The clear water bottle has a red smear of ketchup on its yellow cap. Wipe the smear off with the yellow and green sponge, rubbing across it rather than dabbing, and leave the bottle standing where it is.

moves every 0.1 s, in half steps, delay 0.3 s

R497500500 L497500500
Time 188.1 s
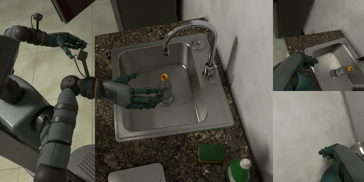C558 R488658354576542550562480424096t515488623i521606624m504606625r487607622l472604602e426654284 L410698428573552456475461412096t515512623i521394624m504394625r487393622l472396602e325701460

hold
Ri501500500r500489501l500498501
R497498497i502500500m501500500r500458494l502476507
Ri502500500m502500500r502437467l506446496
Rm502500500r503450448l507440468
Rl505462455
Rl501489465
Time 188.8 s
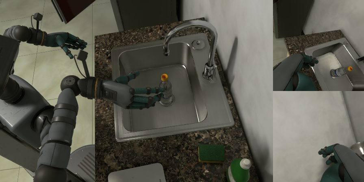C558 R488658354576542550562480424096t515488623i523605624m505606625r487576620l473588608e426654284 L410698428573552456475461412096t515512623i521394624m504394625r487393622l472396602e325701460

Rl500500486
Rr500501495l500501494
R497494500 L499494498
R497482500e501480502 L499482498e500484500
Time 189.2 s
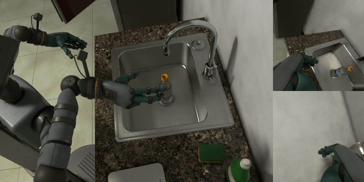C558 R488658354576542550562480424096t515488623i523606624m506606625r490539571l478538564e426654284 L410698428573552456475461412096t515512623i521394624m504394625r487393622l472396602e325701460

R496466498e501464502 L496466498e499466498
R496454498e501456502 L496454498e500456500
R496446498e500454503 L496446498e506452500
R499450498e500454503 L499448498e506454500
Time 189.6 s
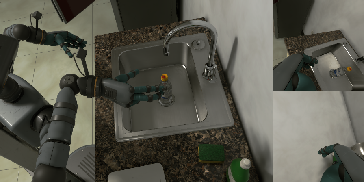C558 R488655354576542550562480424096t515488623i523606624m506606625r490540566l478539560e426652284 L411695428573552456475461412096t515512623i521394624m504394625r487393622l472396602e325699460

R497456500e500456503 L500456500e500458500
R497460500e501458502 L499462498e497462500
R497460500e501458502 L497462500e499462498
R497464497e503460500 L497464500e497464500
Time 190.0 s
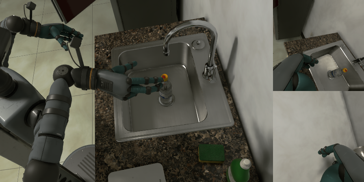C558 R488645354575542550562480424096t515488623i523606624m506606625r490540566l478539560e426643284 L410684428573552456475461412096t515512623i521394624m504394625r487393622l472396602e326689460

R497474497e504464499 L497474500e493470498
hold
R497498500 L496498498
hold
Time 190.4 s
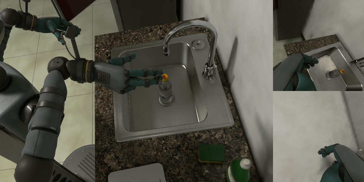C558 R488636354576542550562480424096t515488623i523606624m506606625r490540566l478539560e426634284 L411676428573552456475461412096t515512623i521394624m504394625r487393622l472396602e326680460

hold
hold
R505508493501504502500t500503501i500494501m500497500e517508501
R517522486501510504500t500505501i500493501m500495500e532514504
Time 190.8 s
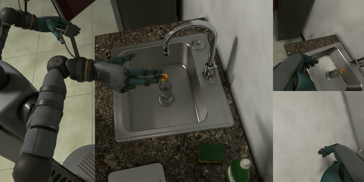C558 R488636354576542550562480424096t515488623i523606624m506606625r490540566l478539560e426631284 L410676428573552456475461412096t515512623i521394624m504394625r487393622l472396602e325678460

R533542477501516510500m500495500e535512507
R545556470502522514500t500505501m500495500
R547568466501526517500t500505501i500498500m500498500
R546576464501526517500t500509502i500496501m500497501r500500498l501501498
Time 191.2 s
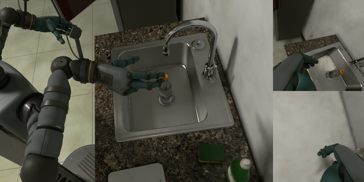C558 R491639352577544547559481421094t515492624i523599625m506603625r490540566l478539560e430633284 L410676428573552456475461412096t515512623i521394624m504394625r487393622l472396602e325678460

R541582465503524516500t500501500i500499500m500499500r500500499l500501500
R537586469503524516500t500498499i501502500
R534586472502524514500r500500501l500500501e538510523
R529588473502524514500
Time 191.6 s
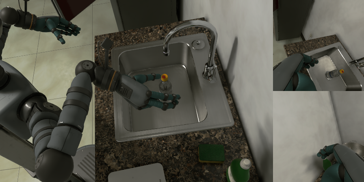C558 R502656344578553533545489411083t515499626i523596626m506599626r490540565l479539559e436635287 L410676428573552456475461412096t515512623i521394624m504394625r487393622l472396602e325678460

R526590475502522514500
R525592477502522514500e553552516
R522592479500520513500e555580509
R519594479500520513500e549594508
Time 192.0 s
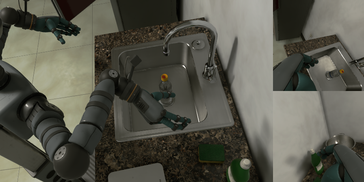C558 R510676338576562520529495404088t515496624i524599626m506598625r490540566l479539560e445639290 L410676428573552456475461412096t515512623i521394624m504394625r487393622l472396602e325678460

R516594481500520513500e539596509
R514594483502520512500
R513596484502518512500
R512596487502516512500
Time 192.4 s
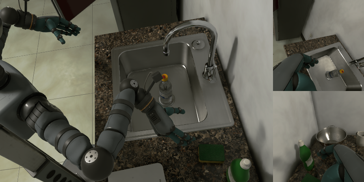C558 R516697333571569509514498401088t515495624i524599626m506599625r490540566l479539560e455654293 L411676428573552456475461412096t515512623i521394624m504394625r487393622l472396602e325678460

R511592488501516510500
R507586489501516510500
R505564493501512507500
R502538496501508504500
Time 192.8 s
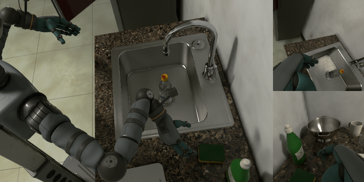C558 R519719330565576500501500400088t515495624i524599626m506599625r490540566l479539560e460673296 L410676428573552456475461412096t515512623i521394624m504394625r487393622l472396602e325678460

R499516498
R496504498
hold
hold
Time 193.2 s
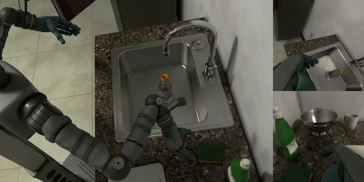C558 R520732328561579495492500400088t515495624i524599626m506599625r490540566l479539560e460687299 L411676428573552456475461412096t515512623i521394624m504394625r487393622l472396602e325678460

hold
hold
R497496500
R496494498
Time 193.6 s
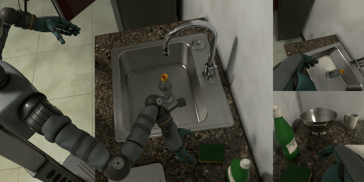C558 R520732328561579495493500400088t515495624i524599626m506599625r490540566l479539560e460687299 L410676428573552456475461412096t515512623i521394624m504394625r487393622l472396602e325678460

hold
hold
hold
R504506499t500503500m500499500
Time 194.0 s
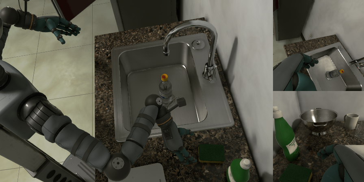C558 R520732328561579495493500400088t515495624i524599626m506599625r490540566l479539560e460687299 L410676428573552456475461412096t515512623i521394624m504394625r487393622l472396602e325678460

R514516498t500507501i499497500m500497500r500500499l500500499
R530530498t500503500i500496500m500496500r499500500l500499500
R541540499t500504500i500498500m500498500r500500499
R541544499t500499500i500499500m500498500r500500501
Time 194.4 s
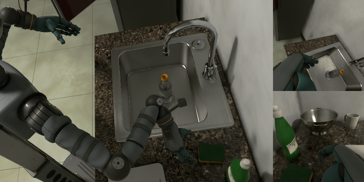C558 R522733328561579495493500400086t515497624i524599626m506598625r490540566l479539560e460687300 L410676428573552456475461412096t515512623i521394624m504394625r487393622l472396602e325678460

R534544497i500499500
R520542496
R509536498
R502526499
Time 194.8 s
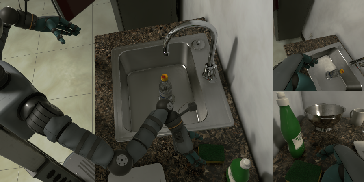C558 R531742328561579495492500400080t515500625i524595626m506595625r490540566l478539560e461695305 L411676428573552456475461412096t515512623i521394624m504394625r487393622l472396602e325678460

R500516500
hold
R497500500
R496498498500502500500t500501500i500498500m500497500
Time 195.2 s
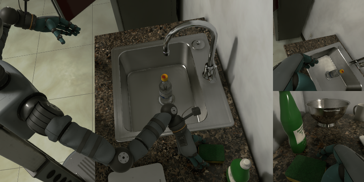C558 R533749327561579495493500400080t515499625i524594626m506594625r490540566l478538560e460700308 L410676428573552456475461412096t515512623i521394624m504394625r487393622l472396602e325678460

Rt500507500i500493500m500492500
Rt500510500i500489500m500488500
Rt500510500i500489500m500488500
Rt500510500i500491500m500495500
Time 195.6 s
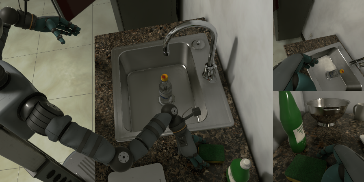C558 R533750327561579495492500400078t515500625i524593626m506592625r490540566l478538560e460700309 L410676428573552456475461412096t515512623i521394624m504394625r487393622l472396602e325678460

Ri500495500m500495500
Rt500501500i500499500m500498500
Rt500506499i500496499m500494499r500500498l501501498
Rt500512499i499493499m500492498r500500497
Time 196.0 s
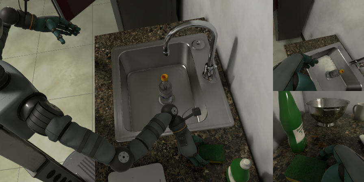C558 R533750327561579495492500400057t515510625i524581626m506582626r490540566l478538560e460700309 L410676428573552456475461412096t515512623i521394624m504394625r487393622l472396602e325678460

Rt501515498i499492499m500491498r500500497l501500497
Rt501514498i499492499m500491498r500500497l501500497
Ri500493500m500492499r500500497
Rt500507500m500494500r500500497l500500498
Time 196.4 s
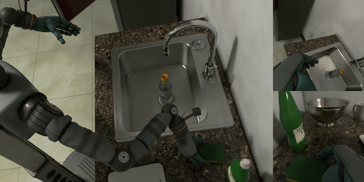C558 R533750327561579495492500400049t515513624i523578625m506577625r490540564l479539558e460700309 L410676428573552456475461412096t515512623i521394624m504394625r487393622l472396602e325678460

Rt499504500i500496500m500496500r500500497l500500498
Rt499503500m500496500l500501498
Rr500501499
R497496500t500503500i500498500m500497500l500501500
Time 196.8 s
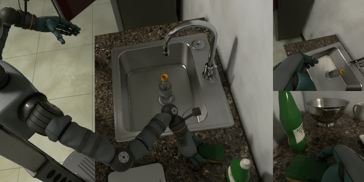C558 R533750327561579495492500400042t516517624i524574625m506574625r490540561l479539555e460700309 L410676428573552456475461412096t515512623i521394624m504394625r487393622l472396602e325678460

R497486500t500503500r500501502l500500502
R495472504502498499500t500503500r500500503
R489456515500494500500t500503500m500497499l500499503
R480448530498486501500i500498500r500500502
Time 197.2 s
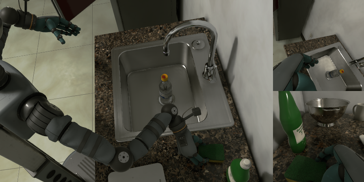C558 R533749327561579495492500400045t515514624i524574626m506574626r490541559l479540554e460700309 L410676428573552456475461412096t515512623i521394624m504394625r487393622l472396602e325678460

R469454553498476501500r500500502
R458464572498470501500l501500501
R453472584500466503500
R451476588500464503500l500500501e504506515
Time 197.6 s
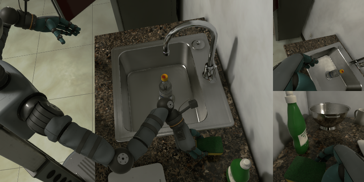C558 R531740333561579500500500400047t515512625i524574626m506574626r491541563l478539557e461697307 L410676428573552456475461412096t515512623i521394624m504394625r487393622l472396602e325678460

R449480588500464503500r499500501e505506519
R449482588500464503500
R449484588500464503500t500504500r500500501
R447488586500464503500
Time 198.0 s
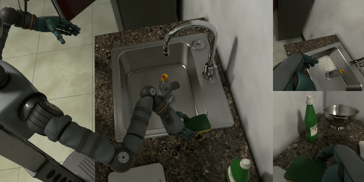C558 R521734351558580514525499403047t515512625i524574626m506574626r490540564l479539558e461697308 L410676428573552456475461412096t515512623i521394624m504394625r487393622l472396602e325678460

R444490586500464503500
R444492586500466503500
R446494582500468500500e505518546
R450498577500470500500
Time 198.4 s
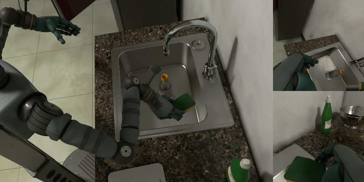C558 R509732371550582529551499414048t515512625i524574626m506574626r490540565l478539558e462700314 L410676428573552456475461412096t515512623i521394624m504394625r487393622l472396602e325678460

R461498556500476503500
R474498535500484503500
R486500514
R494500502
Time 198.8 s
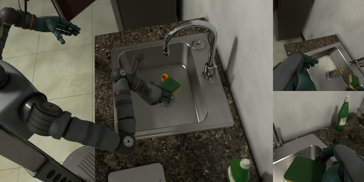C558 R497731389541583539569499428048t515511625i524574626m506574626r490540565l478539558e463705323 L410676428573552456475461412096t515512623i521394624m504394625r487393622l472396602e325678460

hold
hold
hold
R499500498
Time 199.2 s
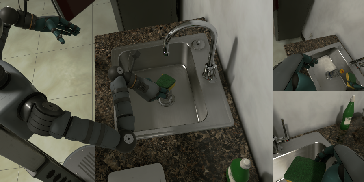C558 R495731393539583540573500431048t515511625i524574626m506574626r490540565l478539558e462706326 L410676428573552456475461412096t515512623i521394624m504394625r487393622l472396602e325678460

R500502497
hold
hold
hold
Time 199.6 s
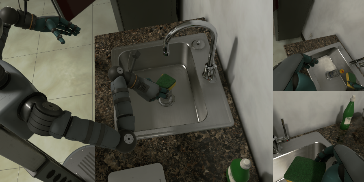C558 R495731393538583541573500431048t515511625i524574626m506574626r490540565l478539558e462706326 L410676428573552456475461412096t515512623i521394624m504394625r487393622l472396602e325678460

R487504516505500496500
R479510534511502491500
R474514543514504488500
R472516544512504487500
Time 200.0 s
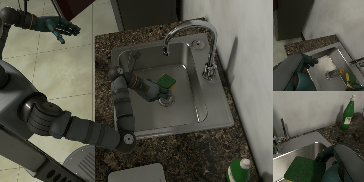C558 R495731393539583541572500431048t515511625i524574626m506574626r490540565l478539558e462706326 L410676428573552456475461412096t515512623i521394624m504394625r487393622l472396602e325678460

R480518532508502491500
R491518518505500496500
R501514510
R504508507e502496509
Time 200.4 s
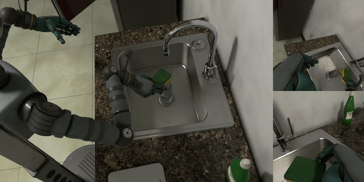C558 R490735402546575547571500430048t515511625i524574626m506574626r490540565l478539558e459711333 L410676428573552456475461412096t515512623i521394624m504394625r487393622l472396602e325678460

R504504505
R504504505 L499500498
R502504506
R501502504
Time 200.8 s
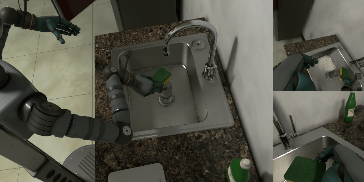C558 R491737405547574548571500430048t515511625i524574626m506574626r490540565l478539558e458713335 L410676428573552456475461412096t515512623i521394624m504394625r487393622l472396602e325678460

R501502504
R503502503
R504502499498500501500
R504502499497500503500
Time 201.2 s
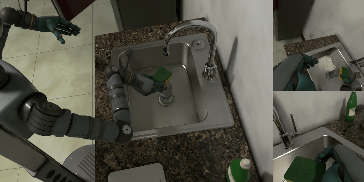C558 R491738406547574548571500430048t515511625i524574626m506574626r490540565l478539558e458713336 L410676428573552456475461412096t515512623i521394624m504394625r487393622l472396602e325678460

R500502503497500503500
R492500506497500503500
R499498498497500503500
R508498491
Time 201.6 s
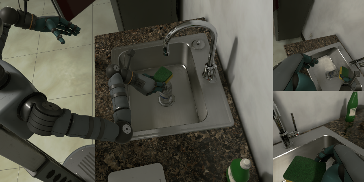C558 R492739407546576547571500430048t515511625i524574626m506574626r490540565l478539558e458713337 L410676428573552456475461412096t515512623i521394624m504394625r487393622l472396602e325678460

R499498498498500501500
R485500510
R492498506
R508498494
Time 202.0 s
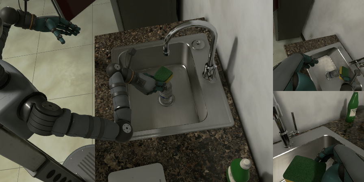C558 R493739407545577545571500430048t515511625i524574626m506574626r490540565l478539558e458712338 L410676428573552456475461412096t515512623i521394624m504394625r487393622l472396602e325678460

R516498484
R513498484
R498498494
R482498510
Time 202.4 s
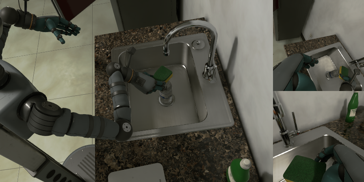C558 R493739407545577545571500430048t515511625i524574626m506574626r490540565l478539558e458713339 L410676428573552456475461412096t515512623i521394624m504394625r487393622l472396602e325678460

R474500519
R479500518
R498498504e504494507
R518498485
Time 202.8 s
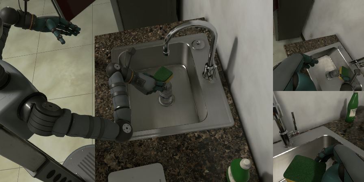C558 R492739407544577545571500430048t515511625i524574626m506574626r490540565l478539558e458713338 L410676428573552456475461412096t515512623i521394624m504394625r487393622l472396602e325678460

R526498472
R518498472500500503500
R497498490
R478500511498500501500
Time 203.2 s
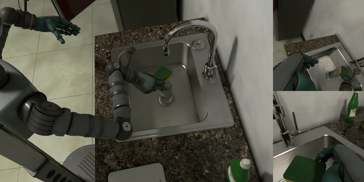C558 R493739407545578545571500430048t515511625i524574626m506574626r490540565l478539558e458712339 L410676428573552456475461412096t515512623i521394624m504394625r487393622l472396602e325678460

R470498523
R472498523
R491498505
R508498485498500501500
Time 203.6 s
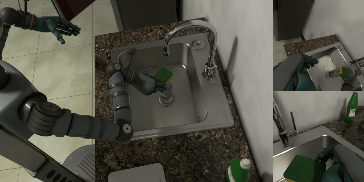C558 R492739407543578544571501430048t515511625i524574626m506574626r490540565l478539558e458712338 L410676428573552456475461412096t515512623i521394624m504394625r487393622l472396602e325678460

R519498476
R520498478
R513492481
R506484485e511488491
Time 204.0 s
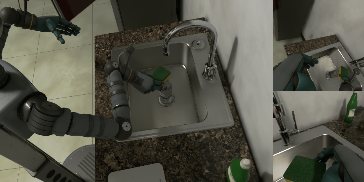C558 R491738407543579544571500430048t515511625i524574626m506574626r490540565l478539558e458713340 L410676428573552456475461412096t515512623i521394624m504394625r487393622l472396602e325678460

R504482486e512486492
R506480479498500501500
R510478465497498503500
R517478455495498504500
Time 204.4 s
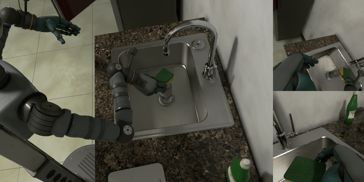C558 R494736403543579544571500430048t515511625i524574626m506574626r490540565l478539558e459711336 L410676428573552456475461412096t515512623i521394624m504394625r487393622l472396602e325678460

R517482455494496505500
R513488466494496505500
R506494482
hold
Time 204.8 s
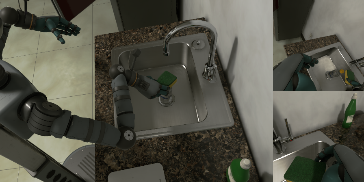C558 R497732396540581542572500431048t515511625i524574626m506574626r490540565l478539558e462707329 L410676428573552456474461412096t515512623i521394624m504394625r487393622l472396602e325678460

R497498500
hold
hold
hold
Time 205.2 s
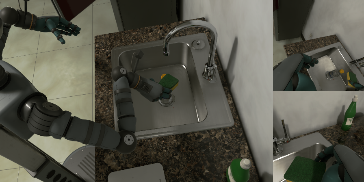C558 R498731392538583541573500432048t515511625i524574626m506574626r490540565l478539558e463705325 L410676428573552456475461412096t515512623i521394624m504394625r487393622l472396602e325678460

hold
R507500486500504500500
R517498470500510500500
R530498449502520499500
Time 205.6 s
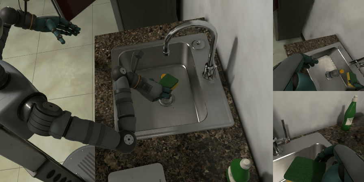C558 R498731393538583541573500432048t515511625i524574626m506574626r490540565l478539558e463705325 L410676428573552456475461412096t515512623i521394624m504394625r487393622l472396602e325678460

R541500431500526497500e501482467
R548502420500530497500e502476462
R550502416500532497500
R548506415500534497500
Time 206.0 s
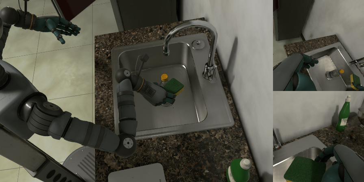C558 R504731384543582537565500424048t515511625i524574626m506574626r490540565l478539558e463704322 L410676428573552456475461412096t515512623i521394624m504394625r487393622l472396602e325678460

R547508413502534496500
R543510411502534496500
R540512411500536497500
R537514414500536497500
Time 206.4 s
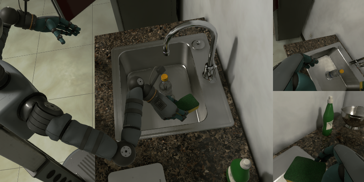C558 R516732366552581526545499411048t515511625i524574626m506574626r490540565l478539558e463699313 L411676428573552456474461412096t515512623i521394624m504394625r487393622l472396602e325678460

R536516415500534497500e500488487
R533520415500534497500
R528522419500534497500
R523532434500530497500
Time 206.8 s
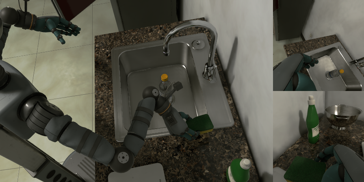C558 R525735346559580511520500402048t515511625i524574626m506574626r490540565l478539558e461696307 L411676428573552456475461412096t515512623i521394624m504394625r487393622l472396602e325678460

R517540449500524497500
R507542471
R500538487500504500500
R496526495500502500500
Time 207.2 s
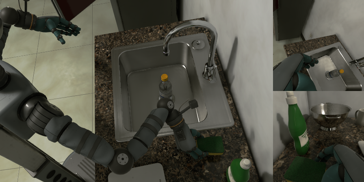C558 R532742329561579498496500400048t515511625i524574626m506574626r490540565l478539558e461696306 L411676428573552456475461412096t515512623i521394624m504394625r487393622l472396602e325678460

R497514500
hold
hold
hold
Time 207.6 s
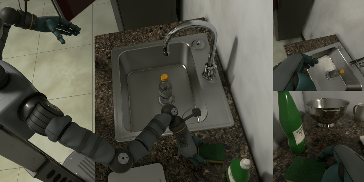C558 R533749326561579495492500400048t515511625i524574626m506574626r490540565l478539558e460700308 L411676428573552456475461412096t515512623i521394624m504394625r487393622l472396602e325678460

hold
hold
R496498501
hold
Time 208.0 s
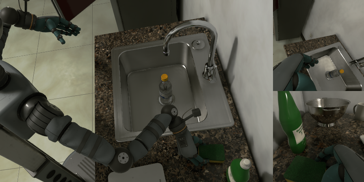C558 R533750327561579495492500400048t515511625i524574626m506574626r490540565l478539558e460700308 L411676428573552456475461412096t515512623i521394624m504394625r487393622l472396602e325678460

hold
hold
Rt500504500i500500499m500499500l501500501
Rt500498500i500507500m500507500r500500501
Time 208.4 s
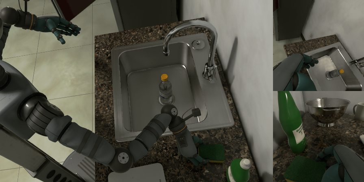C558 R533750327561579495492500400048t515511625i524574626m506574626r490540565l478539558e460700308 L411676428573552456475461412096t515512623i521394624m504394625r487393622l472396602e325678460

Rt500492500i500515500m500515500
Rt500491500i500515500m500516500l500500501
Rt500492499i500511499m500512499
Rt500496499i500504499m500505499
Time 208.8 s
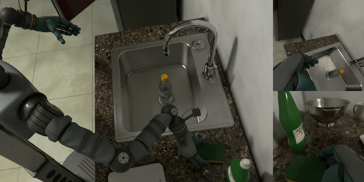C558 R533750327561579495492500400055t515509625i524580626m506579626r490540565l479539559e460700308 L411676428573552456475461412096t515512623i521394624m504394625r487393622l472396602e325678460

R496490498t500495500i500505500m500505500
R493480498t500494500i500507500m500507500
R487464500t500497500i500504500m500504500
R477444501t500494500i499504501m500507500
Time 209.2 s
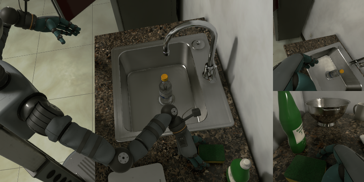C558 R533750327561579495492500400077t515500624i524592625m506593625r490540566l479539560e460700308 L411676428573552456475461412096t515512623i521394624m504394625r487393622l472396602e325678460

R464430501t501492499i500507499m500508500e505462478
R450428503i500506499e502452472
R450438503e502458477
R460458502i500504499e501470486
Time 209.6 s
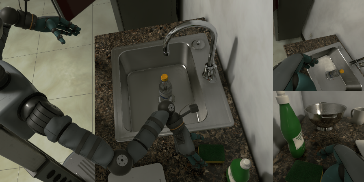C558 R530740327562579495492500400093t514493624i524601626m507601626r490540566l479539560e460696305 L411676428573552456475461412096t515512623i521394624m504394625r487393622l472396602e325678460

R474476501t500499500
hold
hold
hold
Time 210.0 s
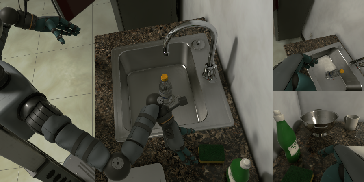C558 R521729328562579495492500400096t515488623i524605625m507606625r490540566l479539560e461687300 L410676428573552456475461412096t515512623i521394624m504394625r487393622l472396602e325678460

hold
hold
hold
hold
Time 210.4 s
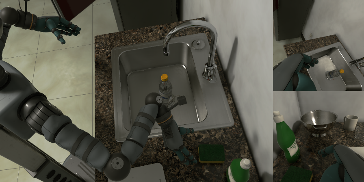C558 R521729328561579495492500400096t515488623i524605625m507606625r490540566l479539560e461686299 L411676428573552456475461412096t515512623i521394624m504394625r487393622l472396602e325678460

hold
hold
hold
hold
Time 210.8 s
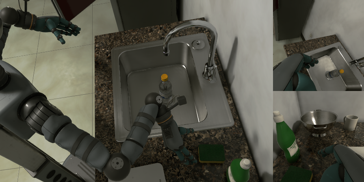C558 R521729328561579495492500400096t515488623i524605625m507606625r490540566l479539560e461686299 L411676428573552456475461412096t515512623i521394624m504394625r487393622l472396602e325678460

hold
hold
hold
hold
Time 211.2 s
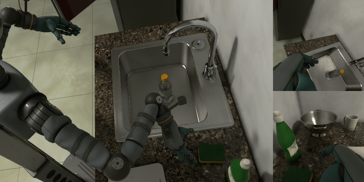C558 R521729328561579495492500400096t515488623i524605625m507606625r490540566l479539560e461686299 L411676428573552456475461412096t515512623i521394624m504394625r487393622l472396602e325678460

hold
hold
hold
hold
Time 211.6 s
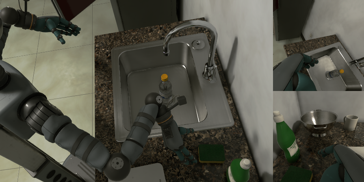C558 R521729328561579495492500400096t515488623i524605625m507606625r490540566l479539560e461686299 L411676428573552456475461412096t515512623i521394624m504394625r487393622l472396602e325678460

done
